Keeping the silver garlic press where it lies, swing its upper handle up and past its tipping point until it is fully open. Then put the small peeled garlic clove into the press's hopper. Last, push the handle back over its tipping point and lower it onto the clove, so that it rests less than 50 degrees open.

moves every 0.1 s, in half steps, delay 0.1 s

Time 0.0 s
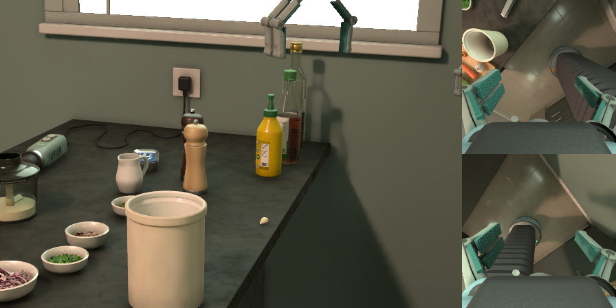C516 R643582675500600500587500549120e671544625 L532544552500600500587500549120e560475500

hold
R500504500 L500506500
R500518500e500518500 L500518500e500518500
R500536500e500536500 L500536500e500536500
R501550498e500550500 L501548498e501550498
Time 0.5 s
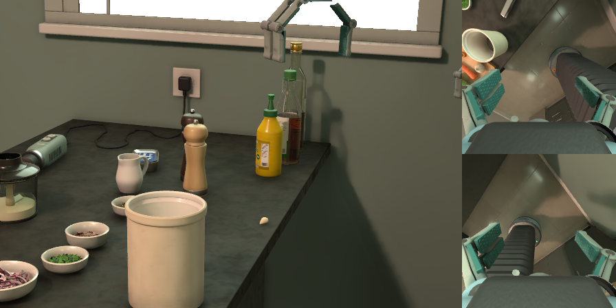C516 R643586675500600500587500549120e671547625 L532548552500600499587500549120e560478500

R500546500e500548500 L500548500e501548498
R500538500e500542500 L500538500e503542499
R500526500e499530502 L502526501e503530502
hold
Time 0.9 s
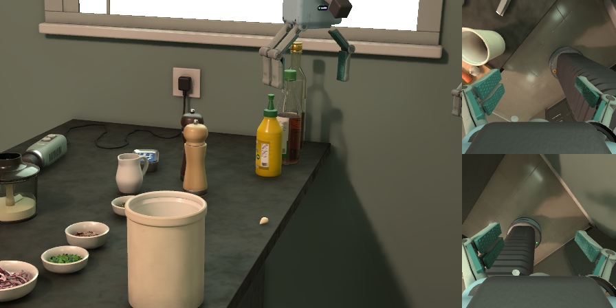C516 R643595675500600500587500549120e671556625 L532556552500600499587500549120e560487500

L501498498
hold
hold
hold
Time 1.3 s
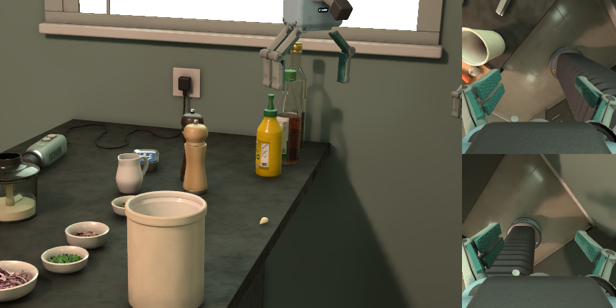C516 R643595675500600500587500549120e671556625 L532556552500600500587500549120e560487500

L497502501
L488510497501504503500
L470526490502508508500
L449548483504516517500
L428566482506524523500
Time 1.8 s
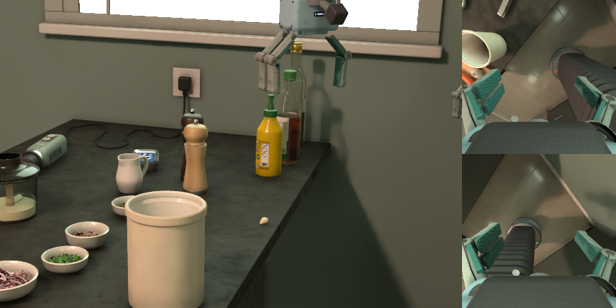C516 R643595675500600500587500549120e671556625 L528559551496600500589503546120e557492497

L414580485506530530500
L412590493510534535500
L417596506512538541500
L428594522515540543500
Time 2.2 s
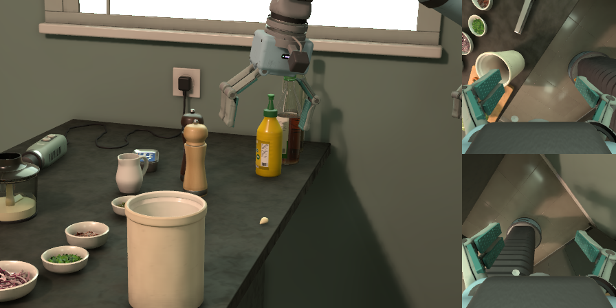C516 R642595675500600500587500549120e671556625 L511577548478597510595519525120e548511488

L444584535517540547500
L460570543518538545500
L474558550519536544500e501630472
L486542548518528538500e509616479
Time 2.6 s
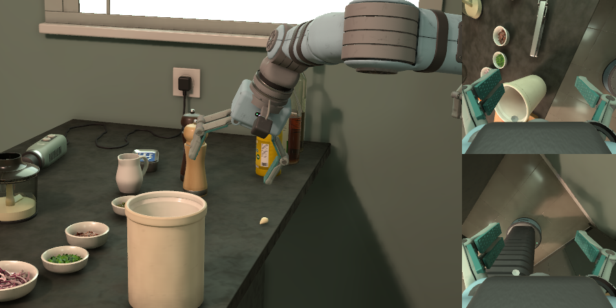C516 R643595675500600500587500549120e671556625 L500594555457585529590544503120e545535482

L495530544517522533500e511598486
L500518533512516522500
L502508518506508513500
L502502508
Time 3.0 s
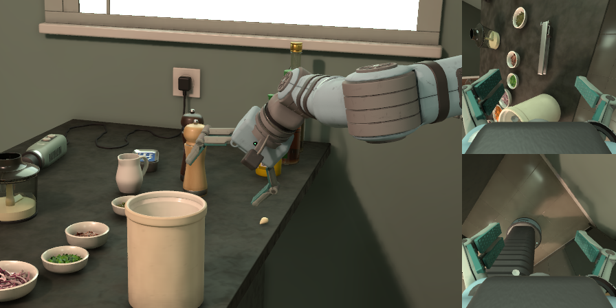C516 R642595675500600500587500549120e671556625 L499599562448573544580560495120e547550480

L501500503503500502500
hold
hold
L498518503497498512460
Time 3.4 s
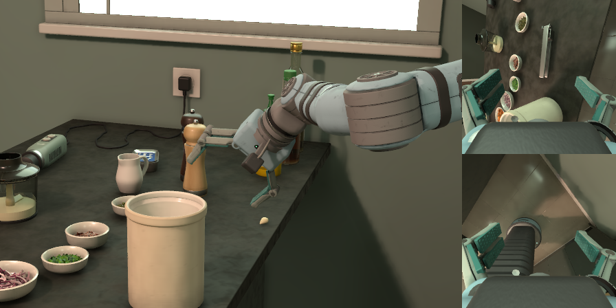C516 R643595675500600500587500549120e671556625 L499599563446571545579562496120e547549480

L497536505495494526460
L497540508494490534460
L497534505492488538460
L497528505494488539460
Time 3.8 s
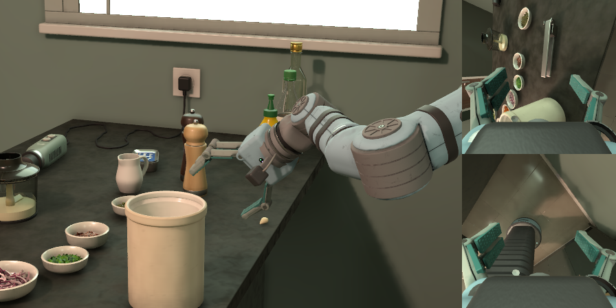C516 R642595675500600500587500549120e671556625 L498605564433563540567574496087e555574484

L493528503493488541469
L491528503493488541500
L487528501494488539500
L483528501494488539500
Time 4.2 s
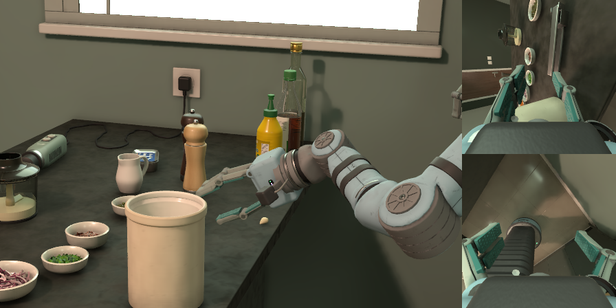C516 R643595675500600500587500549120e671556625 L496611564416544532545589496050e569593492

L483526501493488536500
L491518503495492526500
L501508503
hold
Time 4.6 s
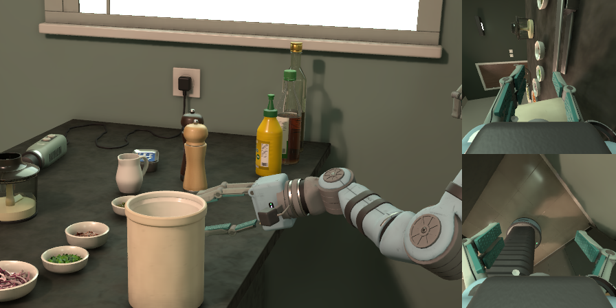C516 R643595675500600500587500549120e671556625 L493616565407527525526596495050e576600498

hold
L488516500
L475532502501498503500
L466542504
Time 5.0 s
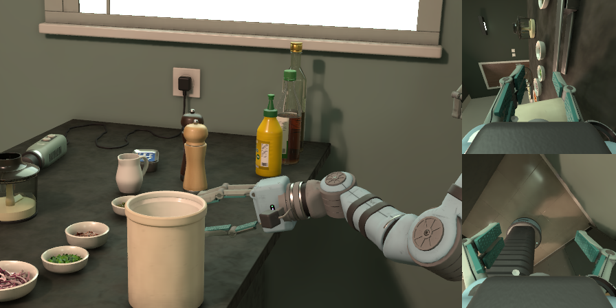C516 R643595675500600500587500549120e671556625 L491618565407526525525597495050e576600501

L469542504501498503500
L472534503
L476522504499500502500
L477510502
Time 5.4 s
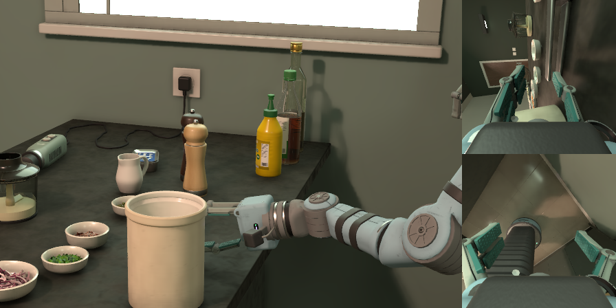C516 R642595675500600500587500549120e671556625 L485625566406523523523597496050e576601507

L477504502500500500500
L482502502
L487500501
L494494501
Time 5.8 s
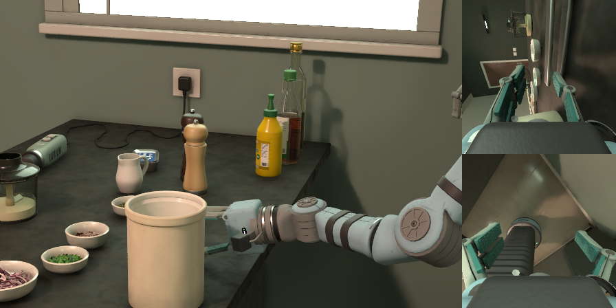C516 R643595675500600500587500549120e671556625 L480626567406523524523597496050e574600509

L500486500
L500478500
L500468500501500498500
L498458503501500496500
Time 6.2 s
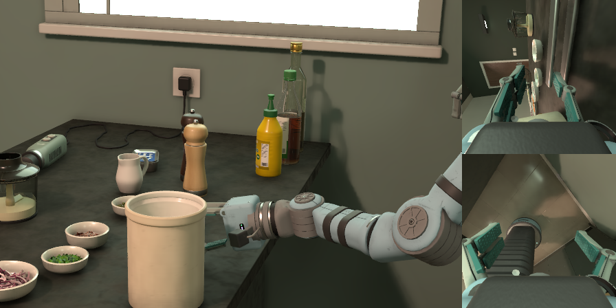C516 R643595675500600500587500549120e671556625 L480623567406523524523597496050e573599508

L498448506501502491500
L497438515502504489500
L499432521502506487500
L500430529502506487500
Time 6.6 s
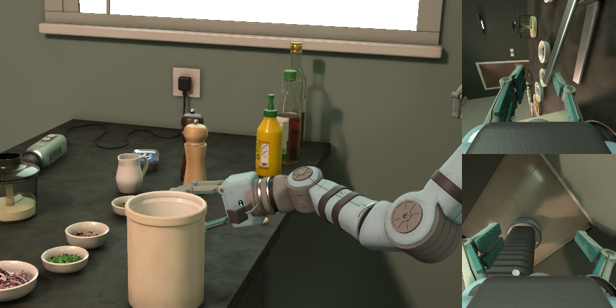C516 R643595675500600500587500549120e671556625 L480612569408529525529596496050e567595505

L500432536503506485500
L500434543502506482500
L501440550501506479500
L502446556503508478500
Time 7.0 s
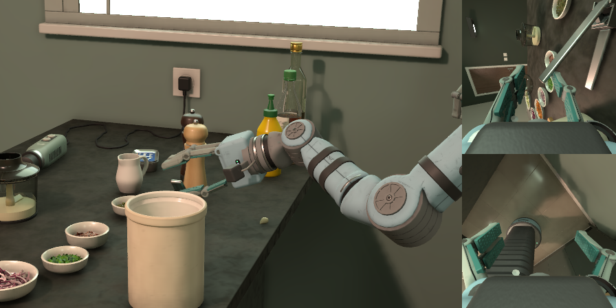C516 R643595675500600500587500549120e671556625 L480599576413540529540591496050e561589512

L503452562504508476500
L505458565504508476500
L507464566503508478500
L509472570503508478500
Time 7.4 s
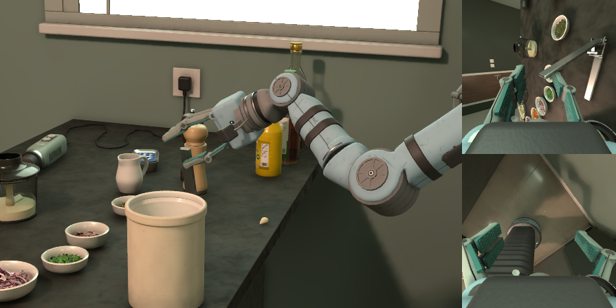C516 R643595675500600500587500549120e670556625 L481590589423554534555583495050e557583527

L509480575504508476500
L509490578504508476500
L509498578504508476500
L510506573504508476500
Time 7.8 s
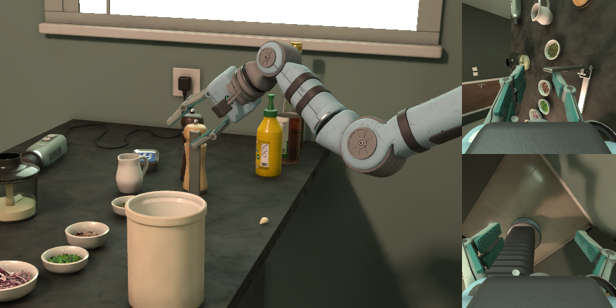C516 R643595675500600500587500549120e670556625 L482587604435565539568573492050e557572544

L509514570504506479500
L507518562503506481500
L507520552504506483500
L506512528
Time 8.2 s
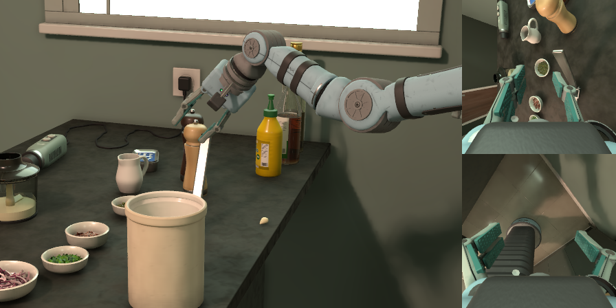C516 R643595675500600500587500549120e670556625 L483590618448574543579561490050e557557555

L503504509501500498500
hold
hold
L527502491501500496500
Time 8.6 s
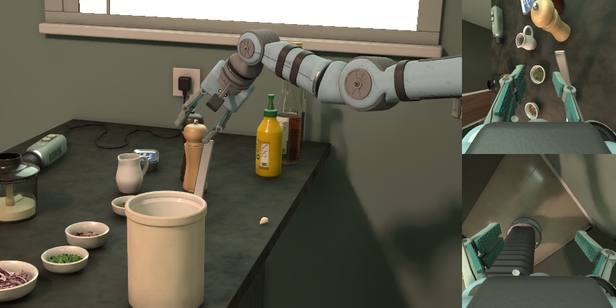C516 R643595675500600500587500549120e671556625 L484591621450575544580559490050e557556556

L559504483498500489500
L580526480494502480500
L583550482491504470500
L585568484488506464500
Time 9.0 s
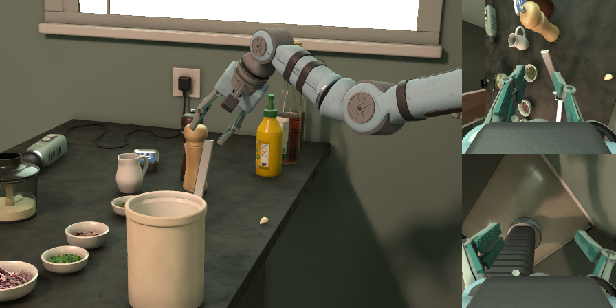C516 R643595675500600500587500549120e671556625 L496594618457580542585551488050e560568552

L582572484489506462500
L579578482487508461500
L575578480486508462500
L560572482487508468500
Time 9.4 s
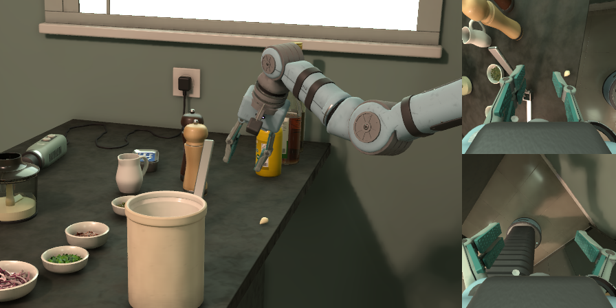C516 R643595675500600500587500549120e671556625 L512608614480591537594528481050e562574550

L546566485489506473500
L525542490492504483500
L509516497
hold
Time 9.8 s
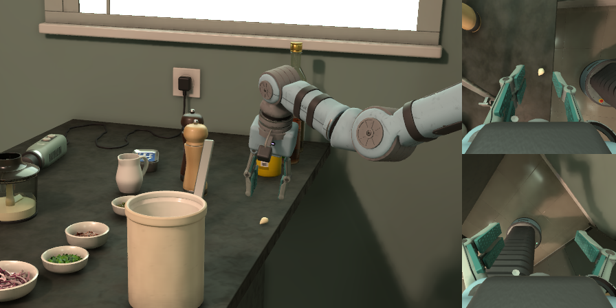C516 R643595675500600500587500549120e671556625 L520619612496595531596512476050e563574551

hold
L499524502500500500476
L498548506499502497500
L497556508501502496500
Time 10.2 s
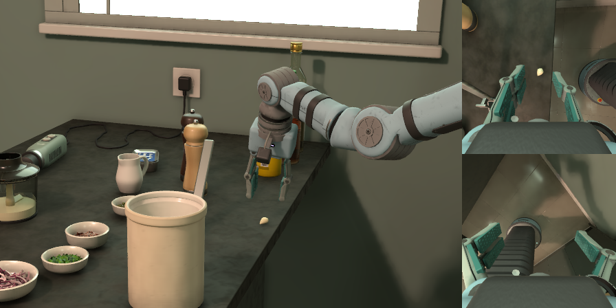C516 R643595675500600500587500549120e671556625 L520623612496595531596511476046e563573552

L496548507502500497500
L497536505
L498526503500500500500
L499514502500500500500
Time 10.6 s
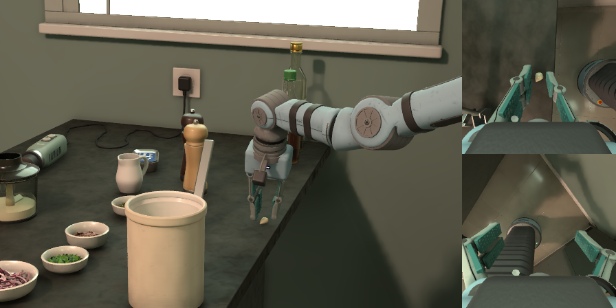C516 R642595675500600500587500549120e671556625 L519632614499595532597509475025e563569555

hold
hold
L498500499500500500486
L499500497
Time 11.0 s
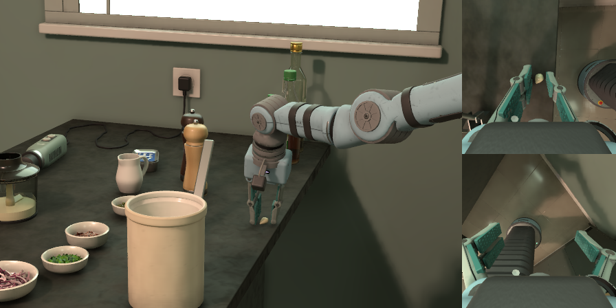C516 R643595675500600500587500549120e671556625 L519633614500595532597508475023e562568555

hold
L499498497502500501500
L493486496508498503500
L484470492516498505500
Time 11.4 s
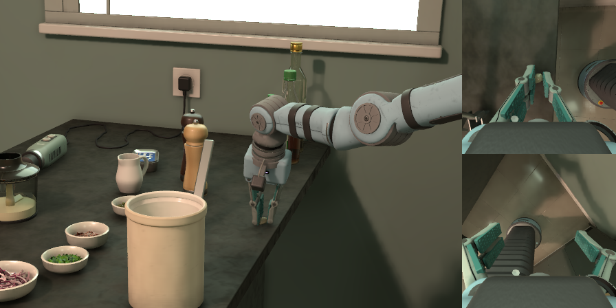C516 R643595675500600500587500549120e671556625 L518632613499594533597510476014e562571553

L469466482524498506500
L454468475531498511500
L443470467532498514500
L437470461532498516500
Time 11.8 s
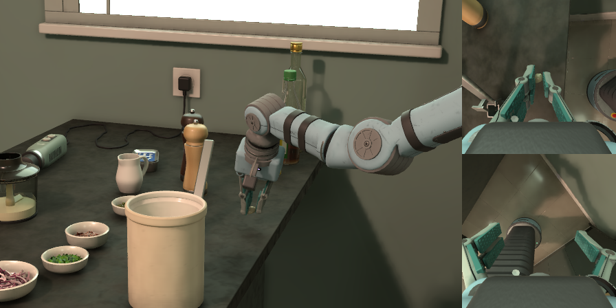C516 R643595675500600500587500549120e671556625 L510625609491586550596521480014e560579540

L431472455533496519500
L428474453532496521500
L427476450529496521500
L429480451528496523500
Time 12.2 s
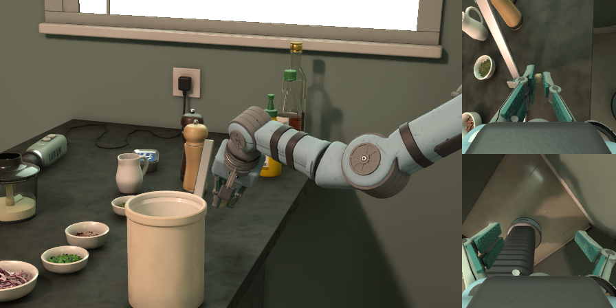C516 R643595675500600500587500549120e671556625 L496620600480572567592537488014e555581525

L436494459527496525500
L448508471521494523500
L468510484512494515500
L486504493
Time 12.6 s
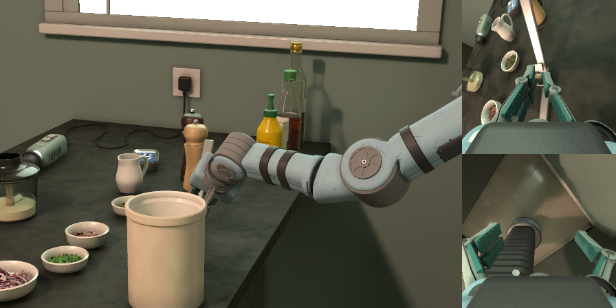C516 R642595675500600500587500549120e671556625 L486620594469558576586550497014e554581518

hold
hold
L500514507503500502500
L500526514508500503500
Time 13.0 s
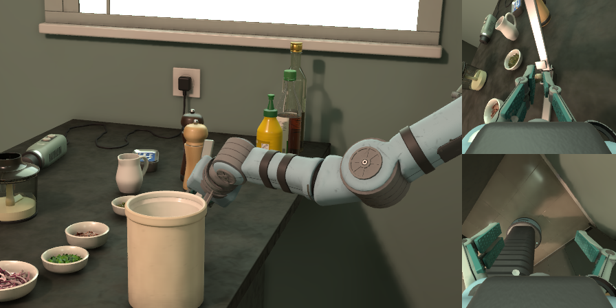C516 R643595675500600500587500549120e671556625 L485621594468557576586552498014e554581519

L499528516509500501500
L498522513506500502500
L497512508
L501504503500500500500
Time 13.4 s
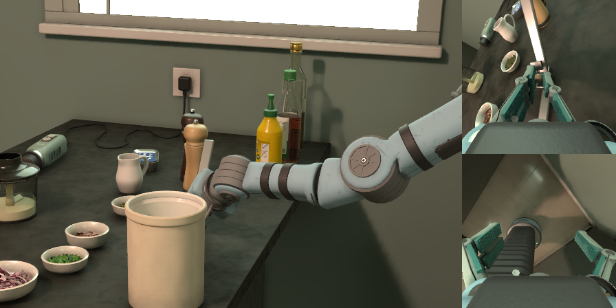C516 R642595675500600500587500549120e671556625 L485626597468552579585552500014e555581524

hold
hold
L498500499500500500511
hold
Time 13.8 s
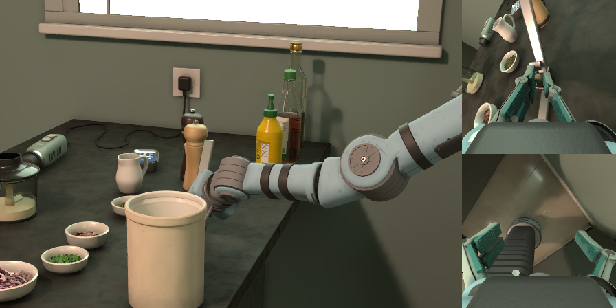C516 R643595675500600500587500549120e671556625 L485626597468553579585552500014e555581524

hold
hold
hold
hold
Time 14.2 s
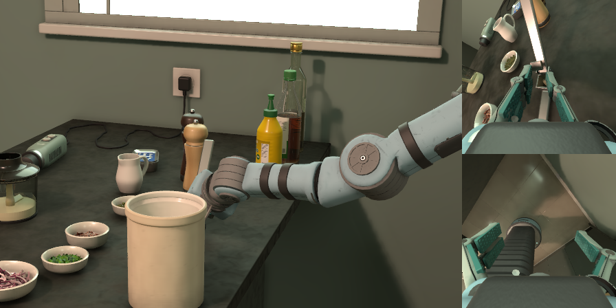C516 R643595675500600500587500549120e671556625 L485626597468553579585552500025e555581524

L501498498
L505486489
L511472476
L517456466
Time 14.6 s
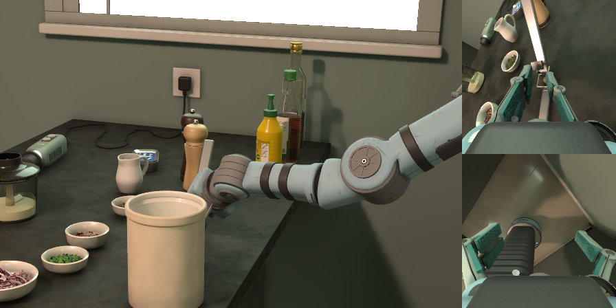C516 R642595675500600500587500549120e671556625 L486623595468553578585552500025e555582519

L521446464
L518460476
hold
hold
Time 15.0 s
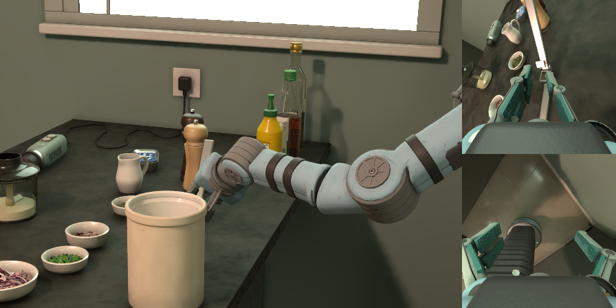C516 R643595675500600500587500549120e671556625 L489616589468553578585552500025e555583508

hold
hold
hold
R501498498 L502498497
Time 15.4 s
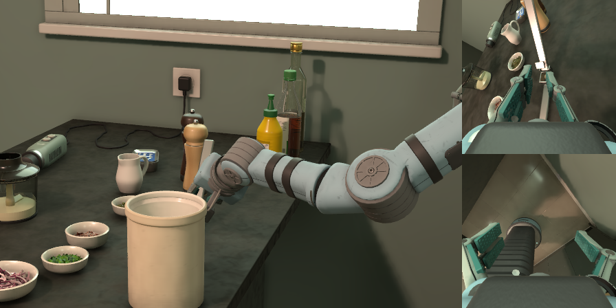C516 R643595675500600500587500549120e671556625 L489616590468553579585552499025e555583508

hold
hold
hold
L512482515503488502539
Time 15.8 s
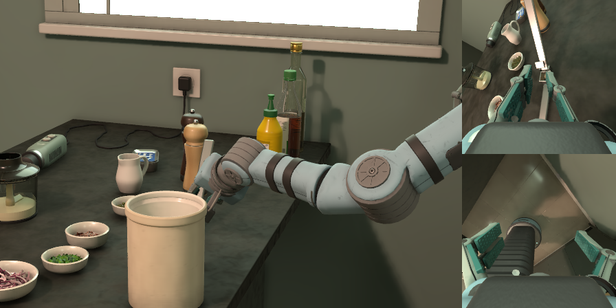C516 R643595675500600500587500549120e671556625 L489616590468553579585552500025e555583508

L525466531505476503500
L531464551508468505500
L526470567510464507500
L517476576512462508500
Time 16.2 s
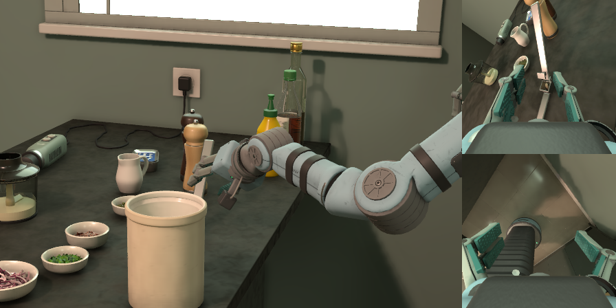C516 R643595675500600500587500549120e671556625 L494610599451548572582554520064e560589511

L512480577510462507500
L505484577510462507500
L498486577510462507500
L491486576509462508500
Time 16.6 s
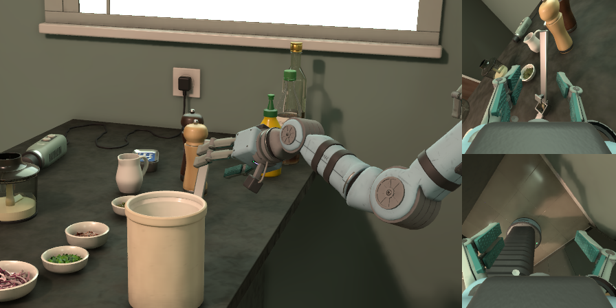C516 R643595675500600500587500549120e670556625 L494606614431541560571555544064e570593532

L484488576509462508500
L475490567507464507500
L468490560507468504500
L479492539505480503500
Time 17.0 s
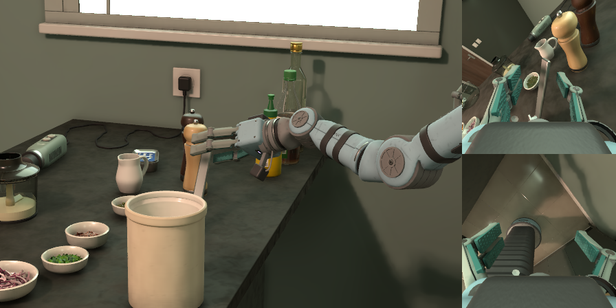C516 R643595675500600500587500549120e671556625 L489604628416534543554555563064e573581556

hold
hold
L501500498
hold
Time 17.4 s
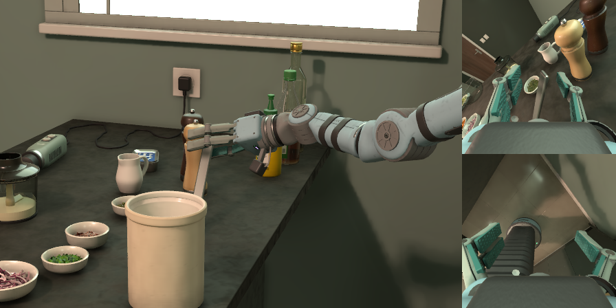C516 R643595675500600500587500549120e671556625 L488604630415532540552555566064e573577559

hold
hold
hold
hold
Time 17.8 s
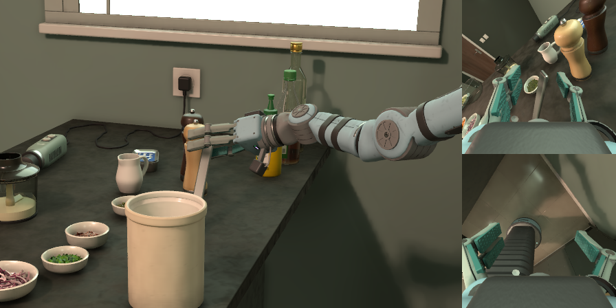C516 R643595675500600500587500549120e671556625 L488604630415533540552555566064e573576559

L498500499
hold
hold
hold
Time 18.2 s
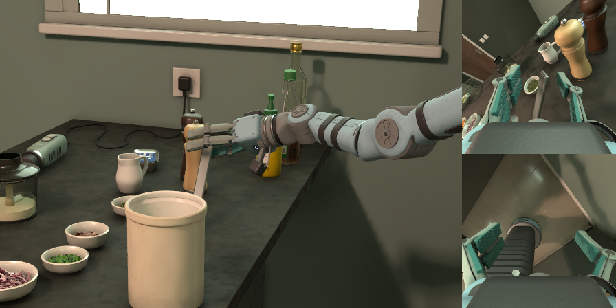C516 R643595675500600500587500549120e671556625 L488604630415533541552555566064e573576560

L498488482510496495500
L492474464522492488500
L489468450530492484500
L488468445533492483500
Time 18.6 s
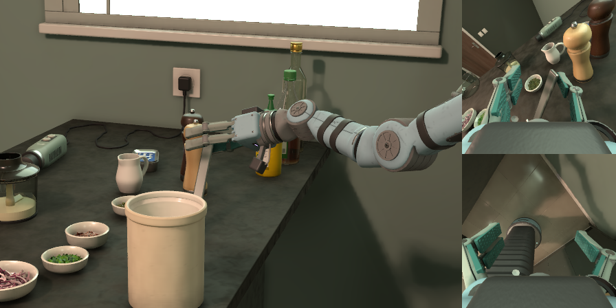C516 R643595675500600500587500549120e671556625 L487600624415534541553542574064e572582553

L489474440534490484500
L488478437534490484500
L485486438533490483500
L485490438533490483500
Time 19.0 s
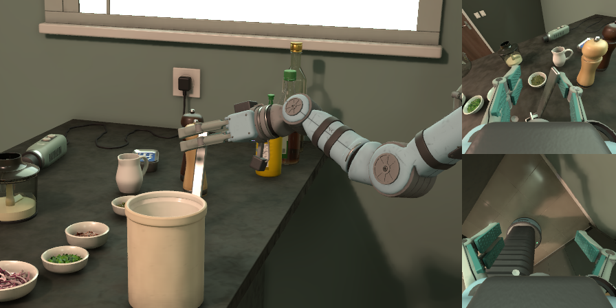C516 R643595675500600500587500549120e671556625 L485595612417534544551517584064e569588541

L485496438534490484500
L487500436535490482500
L485508435535490482500
L485512438533490483500
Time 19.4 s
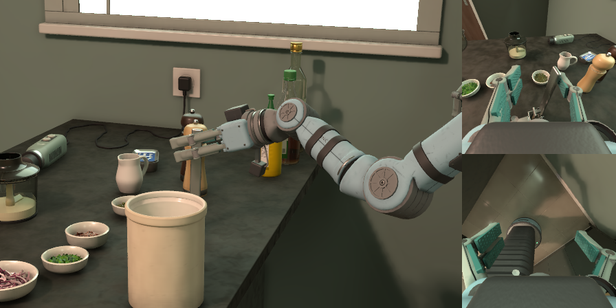C516 R643595675500600500587500549120e671556625 L482595599418533547546489588064e564591526

L487518439533490483500
L488522442534490481500
L488530445534490481500
L489534447533490483500
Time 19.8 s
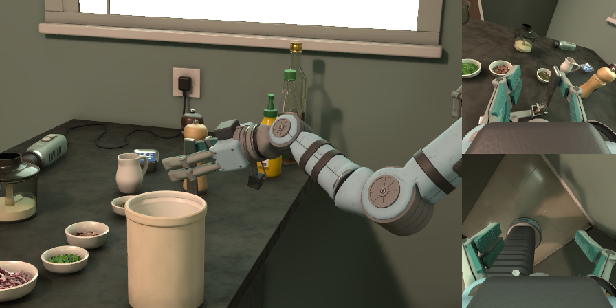C516 R643595675500600500587500549120e671556625 L479600588419533549537463585064e562590512

L491536451531490485500
L492538454533490483500
L493538462527490484500
L494536470523492486500
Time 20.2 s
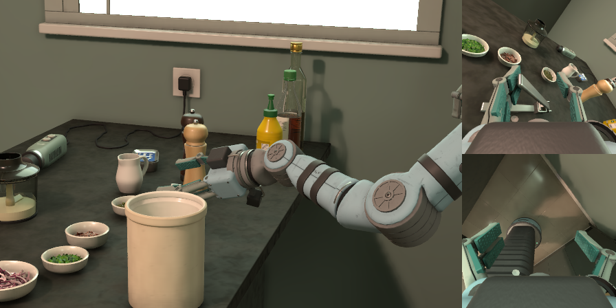C516 R643595675500600500587500549120e671556625 L477608578420531551526441577064e562590503

L497532479519494489500
L498528482514496493500
L499518490508496495500
L501506496
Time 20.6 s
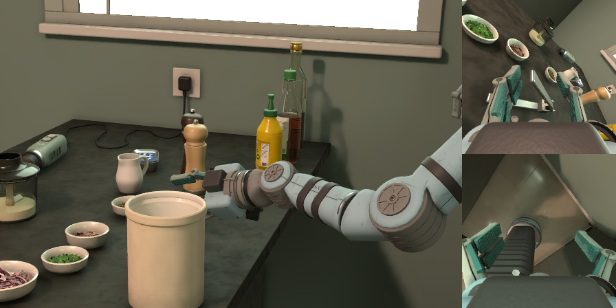C516 R643595675500600500587500549120e671556625 L477613575420530552520432571064e563590501

hold
L500498500500500500500
hold
L506500499
L529500488
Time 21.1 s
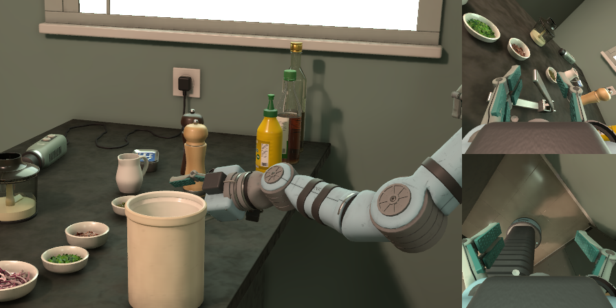C516 R643595675500600500587500549120e671556625 L477613575420530551519432570064e563590500

L557500475
L579500459
L589502448
L589504444
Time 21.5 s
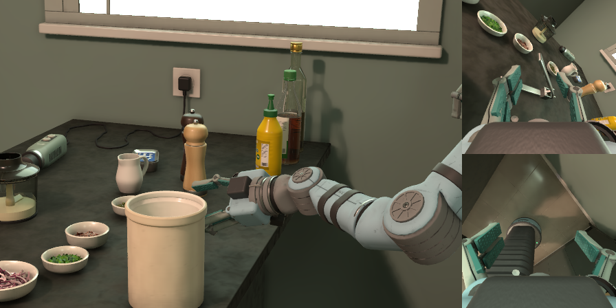C516 R643595675500600500587500549120e671556625 L492613567419530551519432571064e567588485

L583506446
L553504466
hold
hold
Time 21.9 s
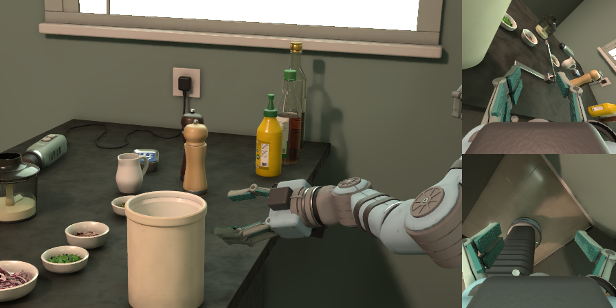C516 R643595675500600500587500549120e671556625 L503614560420530551520432570064e569584475

hold
hold
hold
hold
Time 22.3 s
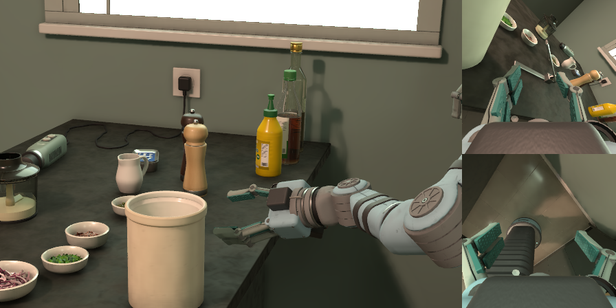C516 R643595675500600500587500549120e671556625 L503614560420530551520432570064e569584475

hold
hold
hold
hold
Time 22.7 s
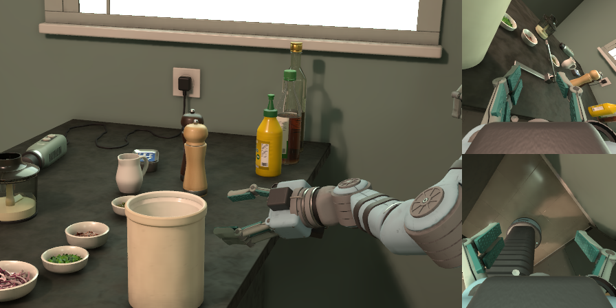C516 R643595675500600500587500549120e671556625 L503614560420530551520432570064e569584475

hold
hold
hold
hold
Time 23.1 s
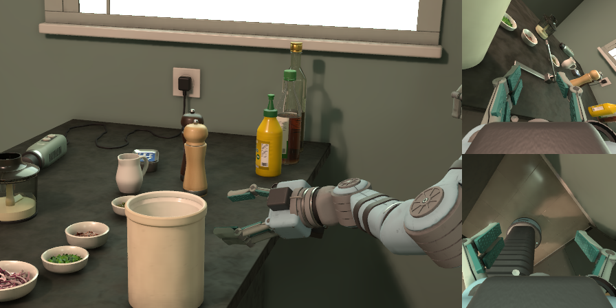C516 R643595675500600500587500549120e671556625 L503614560420530551520432570064e569584475

done
